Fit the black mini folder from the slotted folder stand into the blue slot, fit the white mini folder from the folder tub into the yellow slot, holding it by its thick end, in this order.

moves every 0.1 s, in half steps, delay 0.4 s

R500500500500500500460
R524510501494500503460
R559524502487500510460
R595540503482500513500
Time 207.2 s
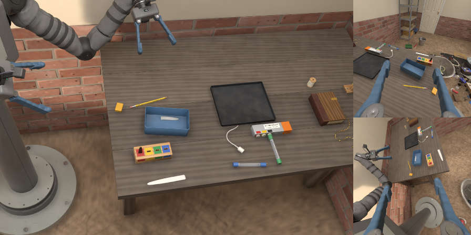C557 R433744426557572540524532408124e394742329 L518785511538542418409505460124e443817532

R616552504480498515460
R624560505480498513460
R624564505481500511460
R624570505483500510471
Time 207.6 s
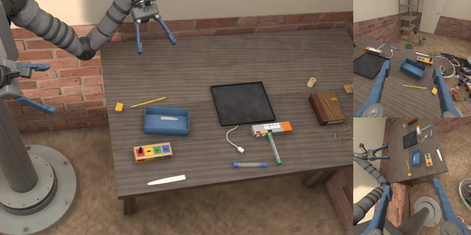C557 R440747426554576536523528407095e397741332 L518785511538543418409505460124e443817532

R622574503483500510500
R620578503483500510500
R616582504485500508500
R612586504485500508500
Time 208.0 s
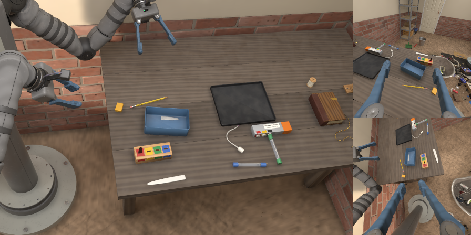C557 R459757427548583528522520404034e405741338 L518785511538543418409505460124e443817532

R607592503487500508500
R604598503487500508500
R598604504487498508500e544540556
R589610503487498508500
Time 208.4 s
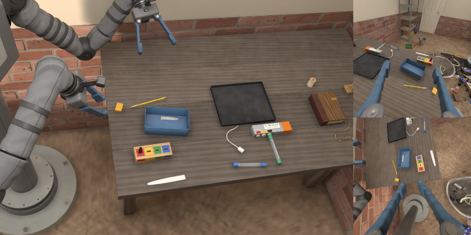C557 R478769427542588521521514403034e413742345 L518785511538543418409505460124e443817532

R583616502487498508500
R573622502489500506500
R565626503491500505500
R553632503491500505500
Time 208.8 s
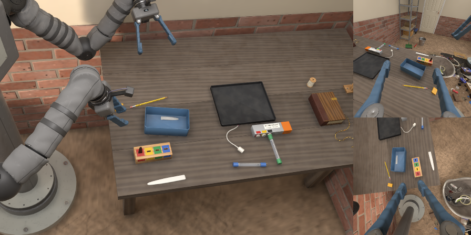C557 R494785428537592515521508403034e420747354 L518785511538543418409505460124e443817532

R543636502491500505500
R529624502
R518606501494500503500
R508576501
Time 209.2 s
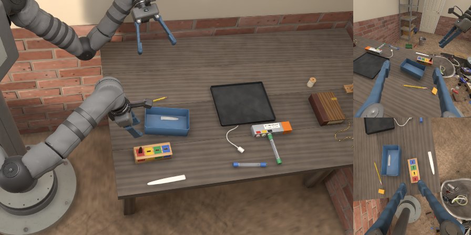C557 R504804428532594510521503402034e425755362 L518785511538543418409505460124e443817532

R504548499
R502526500
hold
hold
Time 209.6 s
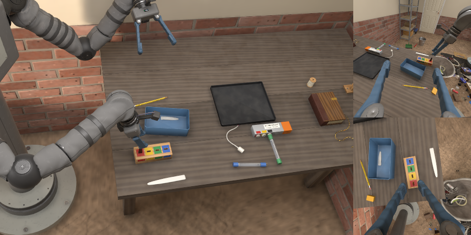C557 R508822428530595507521500402034e427763367 L518785511538543418409505460124e443817532

hold
hold
R496530499500498500492
R493560497
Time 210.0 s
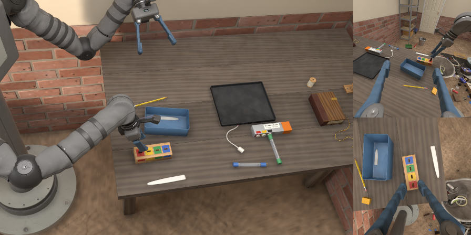C557 R508825428530595506521500402034e427765368 L518785511538542418409505460124e443817532

R493578497e488554500
R496574499
R498556500
R500540500
R500524500
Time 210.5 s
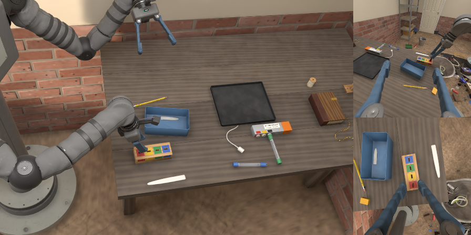C557 R508831428530595507522500403034e426769368 L518785511538542418409505460124e443817532

hold
hold
R500500500500500498474
hold
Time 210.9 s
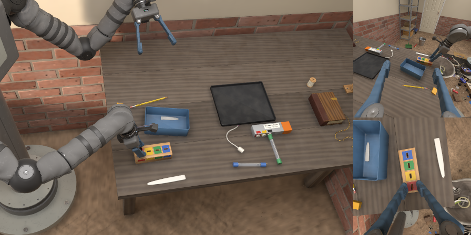C557 R507840428530595507522500403026e425774369 L518785511538542418409505460124e443817532

R500500500
hold
hold
hold
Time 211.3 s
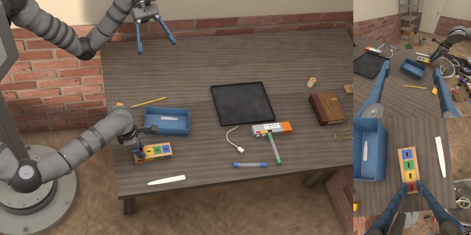C557 R508841428530595507522500403026e425775369 L518785511538542418409505460124e443817532

hold
hold
R498486500
R498472500
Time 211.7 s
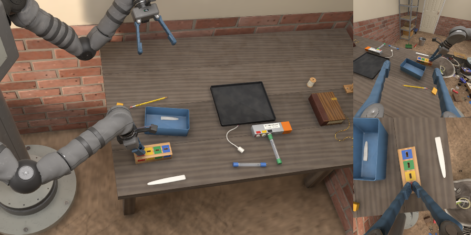C557 R508841428531595507522500403003e425775368 L518785511538542418409505460124e443817532

R498452500
R504444501
R531452508
R563466513500500502500
R590482521
R600492524
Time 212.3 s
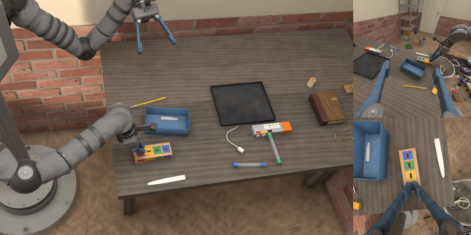C557 R507836428531595507522499403003e425771368 L518785511538542418409505460124e443817532

R598500522
R588504520
R567506515
R546506512
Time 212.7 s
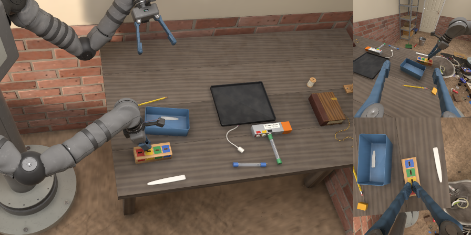C557 R517831430529595507523500403003e431767379 L518785511538543418409505460124e443817532

R525506507
hold
hold
hold
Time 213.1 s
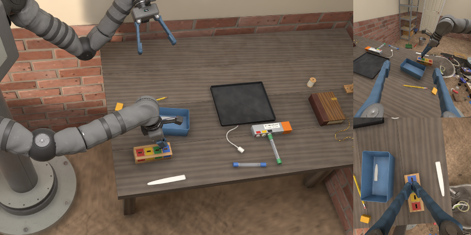C557 R530831433529595507522500403003e435765395 L518785511538543418409505460124e443817532

hold
R502504500
R502508500
R502512500
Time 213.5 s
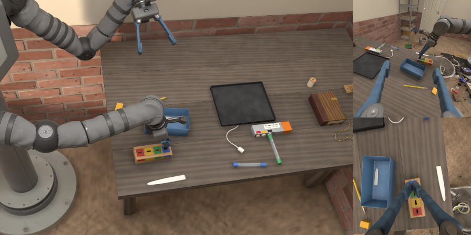C557 R532832434530595507522500403003e435765397 L518785511538542418409505460124e443817532

R500514500
R500518500
R500524500
R500532500
R500536500
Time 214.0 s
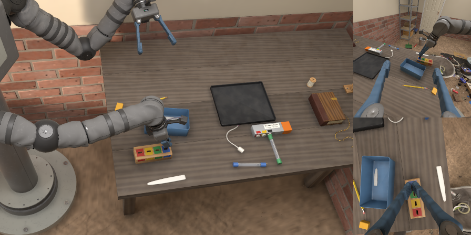C557 R532833434530595507522500403003e435766398 L518785511538542418409505460124e443817532

R500534502
R500526500
R500516500
hold
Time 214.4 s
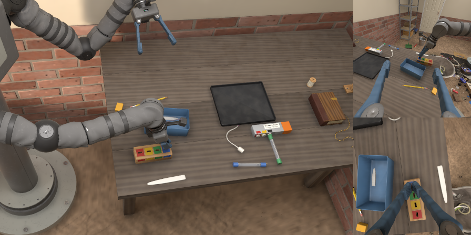C557 R532837433530595507522500403003e435768399 L518785511538542418409505460124e443817532

hold
hold
R500504500500500500516
hold
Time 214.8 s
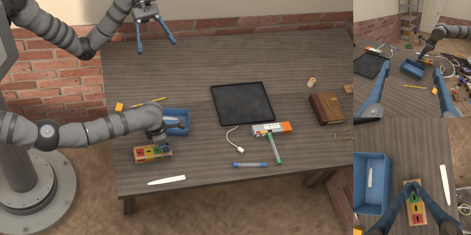C557 R532840434530595507522500403003e435769400 L518785511538542418409505460124e443817532

hold
hold
hold
hold
R500494498
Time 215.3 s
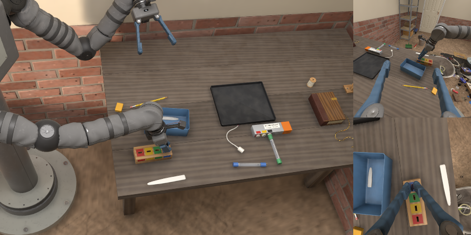C557 R532841434530595507522500403022e435769400 L518785511538542418409505460124e443817532

R500484498
R500466500
R500448500
R501426508502500498500
R503406520501502494500
R504402540502506488500
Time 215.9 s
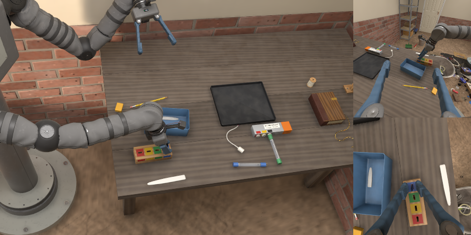C557 R532840433530595507522500403022e435769399 L518785511538542418409505460124e443817532

R509412561503512477500e502480484
R509436579504516469500e499494492
R511460591505518463500e500498500
R512484595504520459500e501496510
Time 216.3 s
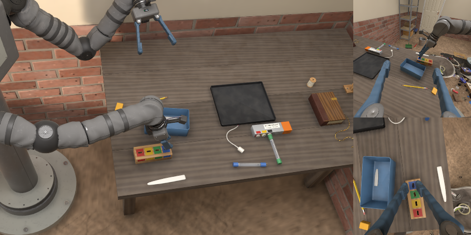C557 R533828435532594507522500402022e436763395 L518785511538542418409505460124e443817532

R512506595506518459500e503498522
R509532594507518461536e503504534
R508558588509516462500e503510546
R508574572508512469500e501514550
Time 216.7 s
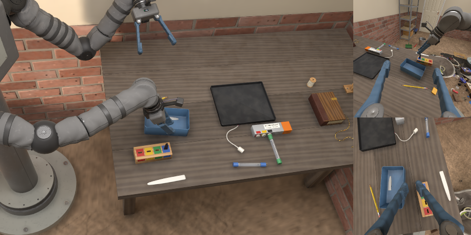C557 R534818447548588505513498401022e436761395 L518785511538542418409505460124e443817532

R505576550e500514544
R504560526505504489500e499512533
R500540512
R499522504
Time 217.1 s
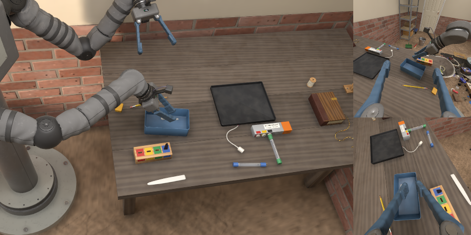C557 R536823462566575502503499400023e436762402 L518785511538542418409505460124e443817532

hold
R500504500
hold
hold
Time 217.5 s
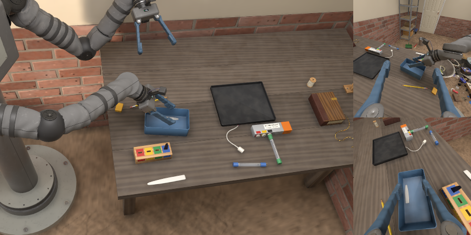C557 R537832466571571501500502400058e436764406 L518785511538543418409505460124e443817532

R500530500500498500500
R502558500
R501578504
R501574508
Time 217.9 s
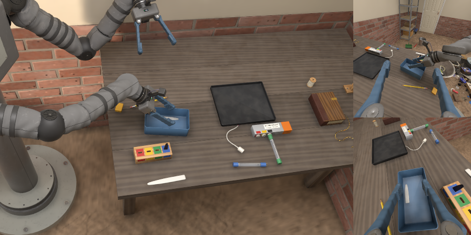C557 R537833466571571502501502400058e436764406 L518785511538542418409505460124e443817532

R499554508
R501536504
R500522502
R500514502
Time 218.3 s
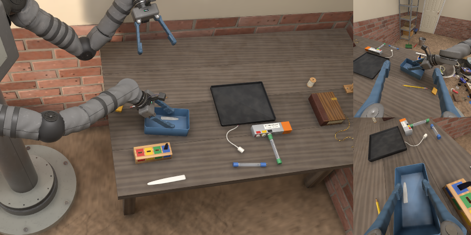C557 R537843467571571502501502400058e435771409 L518785511538542418409505460124e443817532

hold
hold
hold
R500504498498500500467
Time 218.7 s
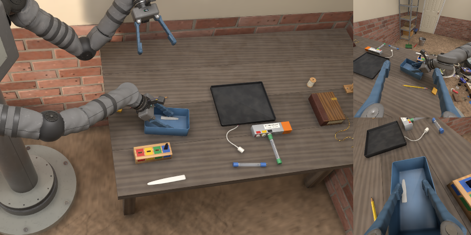C557 R537848468571571502501502400058e434774411 L518785511538542418409505460124e443817532

hold
hold
hold
R500506498
hold
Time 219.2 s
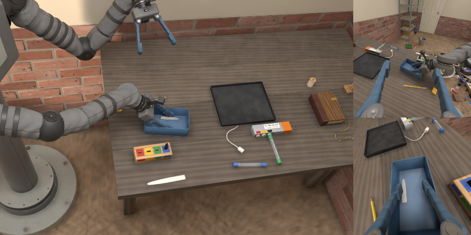C557 R537848468571570502501502400058e434774411 L518785511538542418409505460124e443817532

hold
hold
hold
hold
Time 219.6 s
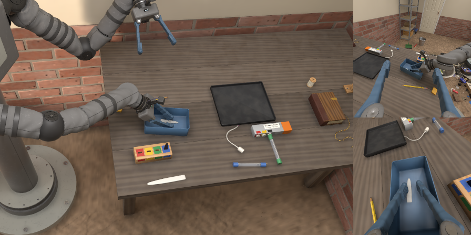C557 R537848468571570502501501400025e434774412 L518785511538542418409505460124e443817532

hold
R500500498
R500490498500500500484
R496462499506500499500
R492438497512500500500
R483452494520502501500
R479488493524502501500
R481522495522502501500
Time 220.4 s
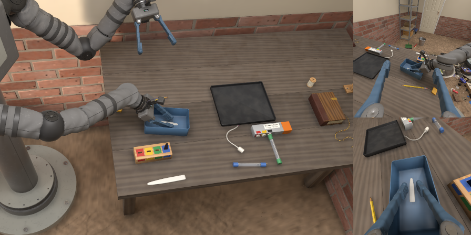C557 R537848467571571502501501400025e434774411 L518785511538542418409505460124e443817532

R488538498516500500500
R494534501
R498526500
hold
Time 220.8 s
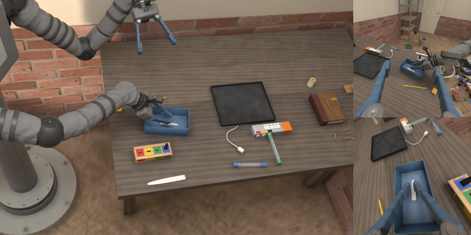C557 R534842467571570508500512401008e434772401 L518785511538542418409505460124e443817532

hold
hold
hold
R495500497500508502500e503490504
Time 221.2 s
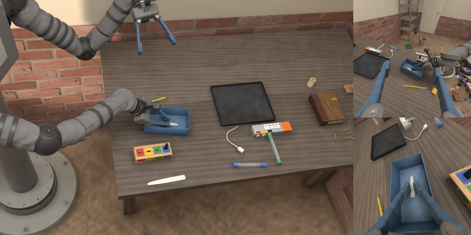C557 R533847466571569512500517401008e433776400 L518785511538542418409505460124e443817532

R493500493502514502500e505484509
R493504495502514502500e506484511
R495512495e504490512
R498514498500504500500
R500512500
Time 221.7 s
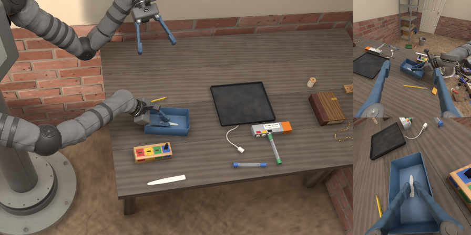C557 R533847466571570511499517401008e433775400 L518785511538542418409505460124e443817532

R500508502
R501508504
R499506506
R499506508
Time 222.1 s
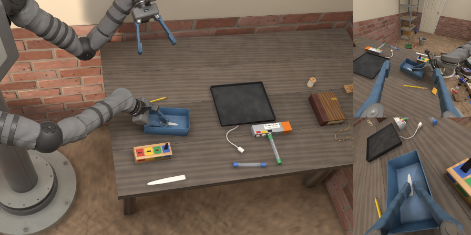C557 R532849466571570508494518402008e434774402 L518785511538542418409505460124e443817532

R499508508
R499508508
R499508508496500501500
R501508506492500501500
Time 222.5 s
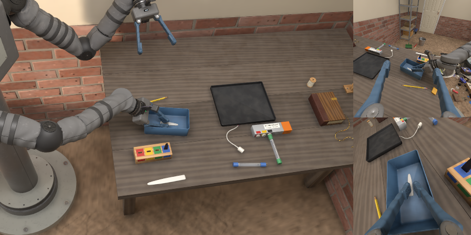C557 R532849466572569508494518402008e434774402 L518785511538542418409505460124e443817532

R499508508488500502500
R499508508484500502500
R499506506484502502500
R501504506484502502500
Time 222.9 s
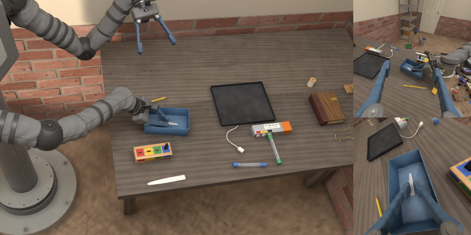C557 R532849467572569508494517402009e434774404 L517785511538542418409505460124e443817532

R501504504488500502500
hold
hold
R500502500500500500492
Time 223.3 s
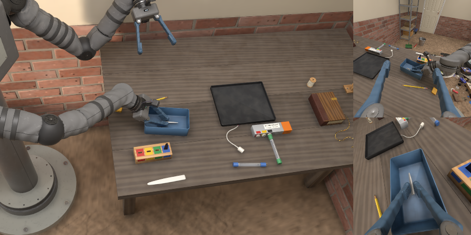C557 R532849469571570502494509401008e434773410 L518785511538542418409505460124e443817532

hold
hold
hold
hold
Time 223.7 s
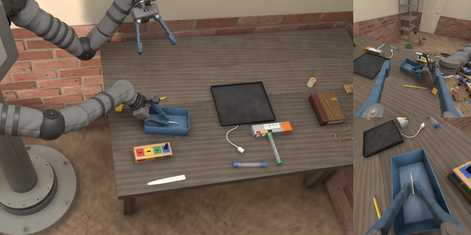C557 R532849469571571499494505400008e434773412 L518785511538542418409505460124e443817532

hold
hold
R500494498
R499482496
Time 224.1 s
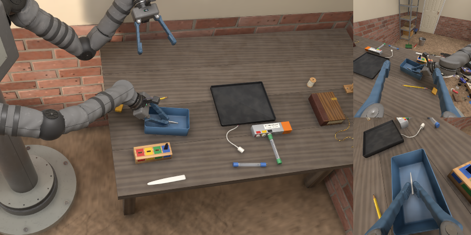C557 R532849469571571499494506400003e434773412 L518785511538542418409505460124e443817532

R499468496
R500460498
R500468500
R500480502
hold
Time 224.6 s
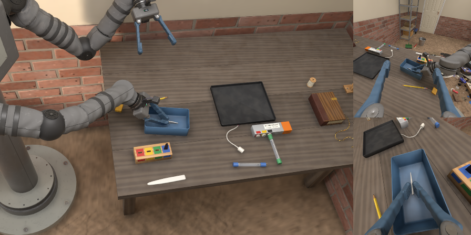C557 R532848469571571499494506400003e434772410 L518785511538542418409505460124e443817532

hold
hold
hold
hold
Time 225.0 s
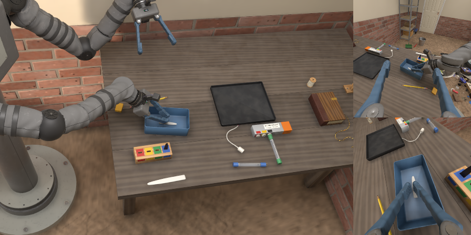C557 R532843469571571500494506400000e435769409 L518785511538542418409505460124e443817532

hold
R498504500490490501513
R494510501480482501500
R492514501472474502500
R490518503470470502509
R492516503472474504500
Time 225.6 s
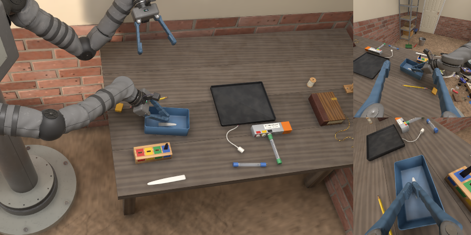C557 R532843469571571499494506400000e435769409 L518785511538542418409505460124e443817532

R494516501478478503500
R496512501484486502500
hold
R498504500496496501500
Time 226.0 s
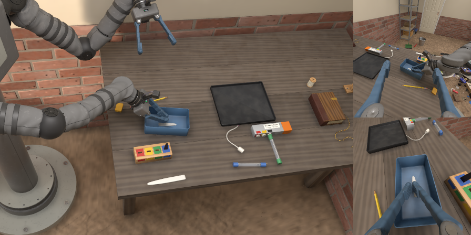C557 R531845469570571499507491401013e435768411 L518785511538542418409505460124e443817532

hold
hold
hold
R500506500
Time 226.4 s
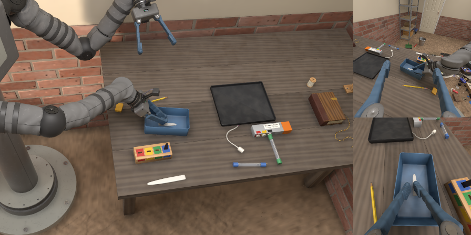C557 R531847469569572498515483403008e435768412 L518785511538542418409505460124e443817532

R500512500
R500516502
R500514502
R500508498
R499508496
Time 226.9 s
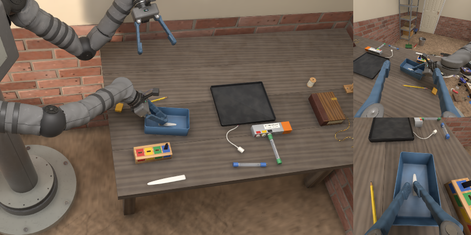C557 R530848469569572499516483403008e435768412 L518785511538542418409505460124e443817532

R501508494
R501508492
R501508490
R501508490
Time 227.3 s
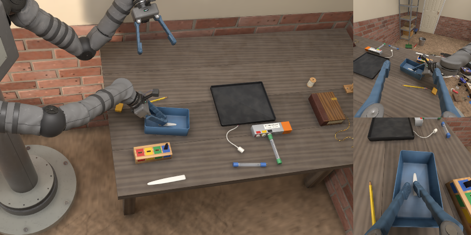C557 R531849469570572498516483403008e435769412 L518785511538542418409505460124e443817532

R501510490502500502500
R503510490506500501500
R501510492510500503500
R501508490515500504500
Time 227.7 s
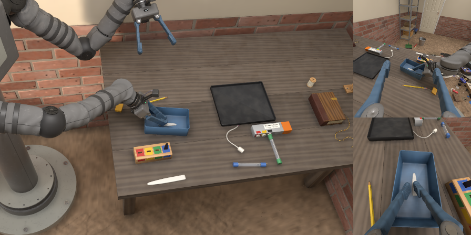C557 R531849468570572498516483403008e435769411 L517785511538542418409505460124e443817532

R501508492517500504500
R501506494517500504495
R501504494512500502492
hold
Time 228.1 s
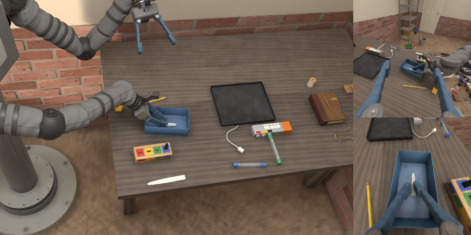C557 R531849467569572501516486402009e435769408 L517785511538542418409505460124e443817532

hold
hold
hold
hold
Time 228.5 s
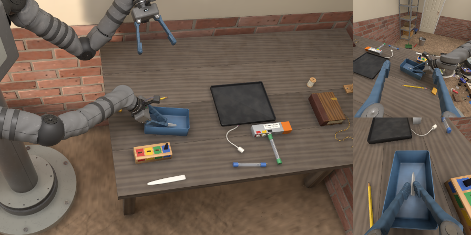C557 R531849466568573507516494401008e435770404 L518785511538542418409505460124e443817532

R500494500
R500484502
R500470502
R500460502
R500466500
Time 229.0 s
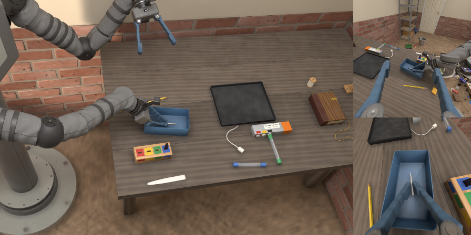C557 R531849466568573507516495401003e435770404 L518785511538542418409505460124e443817532

R500480500
hold
hold
hold
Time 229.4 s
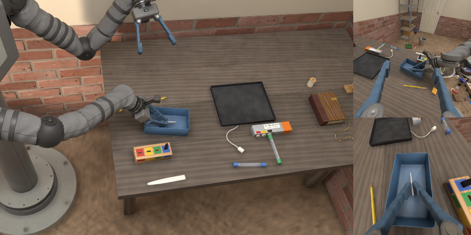C557 R531845466568573507516495401003e435767402 L518785511538542418409505460124e443817532

R500478498488486500500
R497458494473470498500
R493438483455448498500
R488434473441432498500
R485438464431422498500
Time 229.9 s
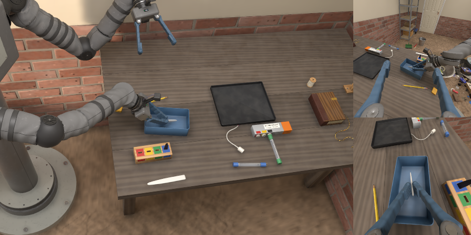C557 R531843466568573507516495401003e436766402 L518785511538542418409505460124e443817532

R484448456427416496500e500400470
R481460452426414494500e496406470
R480468448426414494500
R480474446428414494500
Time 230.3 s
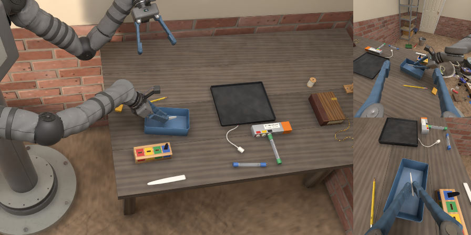C557 R530834464567574508542471414003e437753398 L518785511538542418409505460124e443817532

R480480446429412496500
R480484446429412496500
R480488444428412494500e485450468
R478492445428412494500e486470458
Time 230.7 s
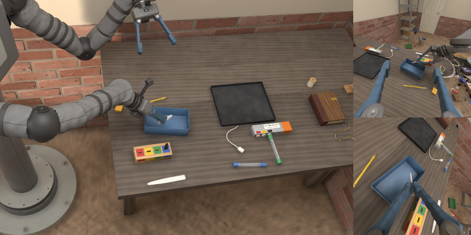C557 R527828456566575509571443459003e436739393 L518785511538542418409505460124e443817532

R478496445430412492500e484486446
R478498447430410492500e484494444
R480500448432410492500e484496446
R481504450432408492500e485498450
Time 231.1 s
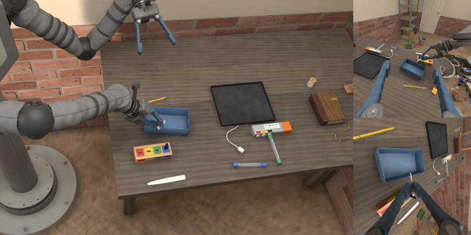C557 R524825448563577510574436520003e434730388 L518785511538542418409505460124e443817532

R481508452432408492500e485500452
R481510454432408492500e486504458
R484514458434412491500e486508460
R487514467444422492500e490504475
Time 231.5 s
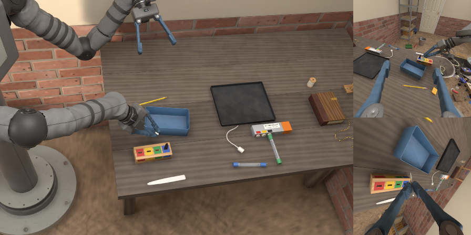C557 R520825439562578511548451573003e431730380 L518785511538542418409505460124e443817532

R491514479454438492500e493506483
R496512488469458494500e496508488
R497508496481474497500e499512490
hold
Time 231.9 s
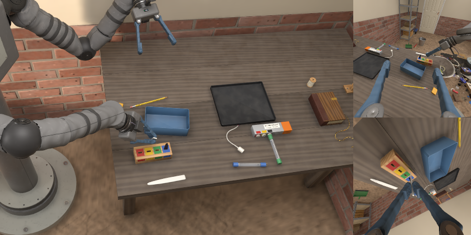C557 R518826432559580513503482598003e429730373 L518785511538542418409505460124e443817532

hold
R500500500
hold
hold
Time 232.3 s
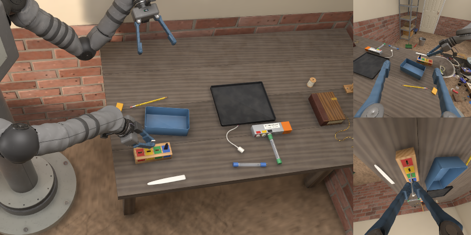C557 R517828430558580513479499598003e428732372 L518785511538542418409505460124e443817532

R500508498500500498500
R498516498501500496500
R495524497503500492500
R493526497504500487500
R492530497503500481500
R492532497505500477500
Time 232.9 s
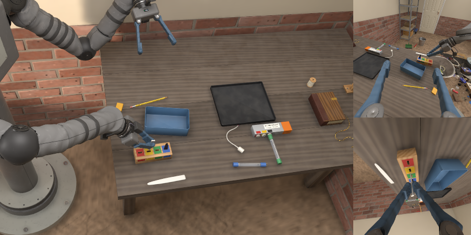C557 R517829430559580513478500597003e428733371 L518785511538542418409505460124e443817532

R490534499505500477500
R490530497505500481500
R492524499504500487500
R496518501
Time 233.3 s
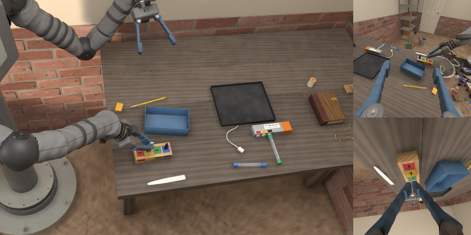C557 R516833430564576514478500597003e428739367 L518785511538542418409505460124e443817532

R498512500
hold
R498506498500500500500
hold
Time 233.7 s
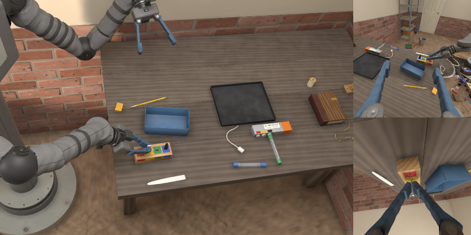C557 R514838429571569516478500597003e426748363 L518785511538542418409505460124e443817532

R500506500
hold
R500506500500500502518
hold
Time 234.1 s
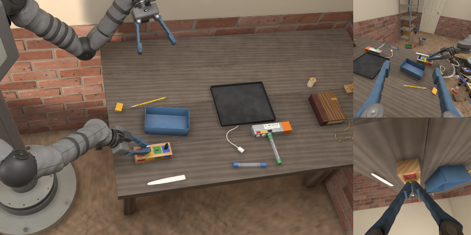C557 R514838429572567517478500597003e426749362 L518785511538542418409505460124e443817532

hold
hold
hold
hold
R500490500
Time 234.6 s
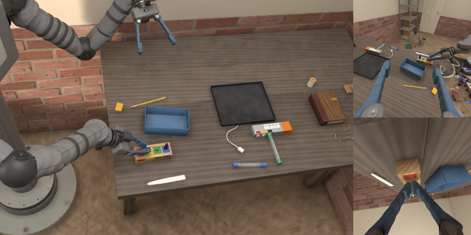C557 R514839429572568517478500597014e426749362 L518785511538542418409505460124e443817532

R498472500
R493442497
R485410496
R473386494
R458370492
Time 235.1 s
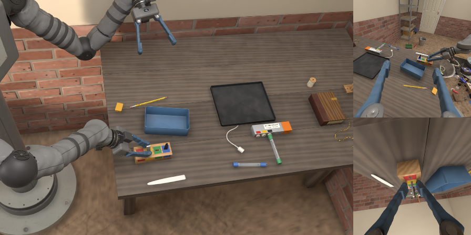C557 R514839429572568517478500597024e426748362 L518785511538542418409505460124e443817532

R458388490
R469426492e476432487
hold
hold
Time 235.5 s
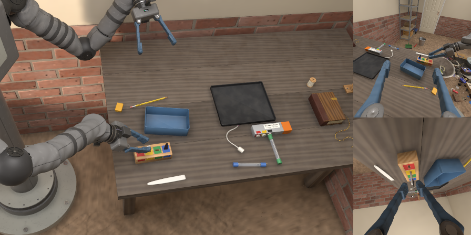C557 R511825429572568517478500597024e422735359 L518785511538542418409505460124e443817532

hold
hold
hold
hold
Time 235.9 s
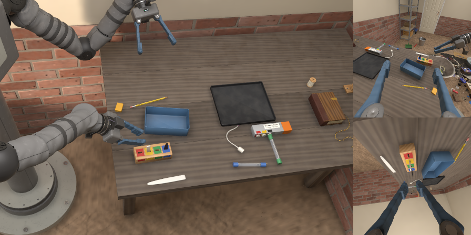C557 R507813428572568517478500597024e419727357 L518785511538542418409505460124e443817532

hold
hold
hold
hold
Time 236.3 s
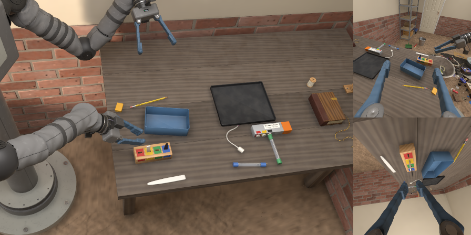C557 R507813428571568517478500597024e419727357 L518785511538542418409505460124e443817532

hold
hold
hold
hold
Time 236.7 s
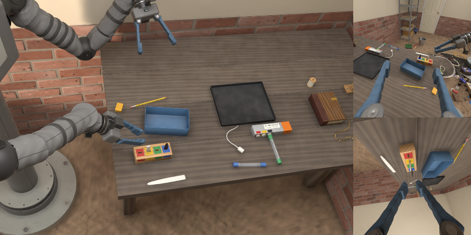C557 R507813428572568517478500597024e419727357 L518785511538542418409505460124e443817532

done
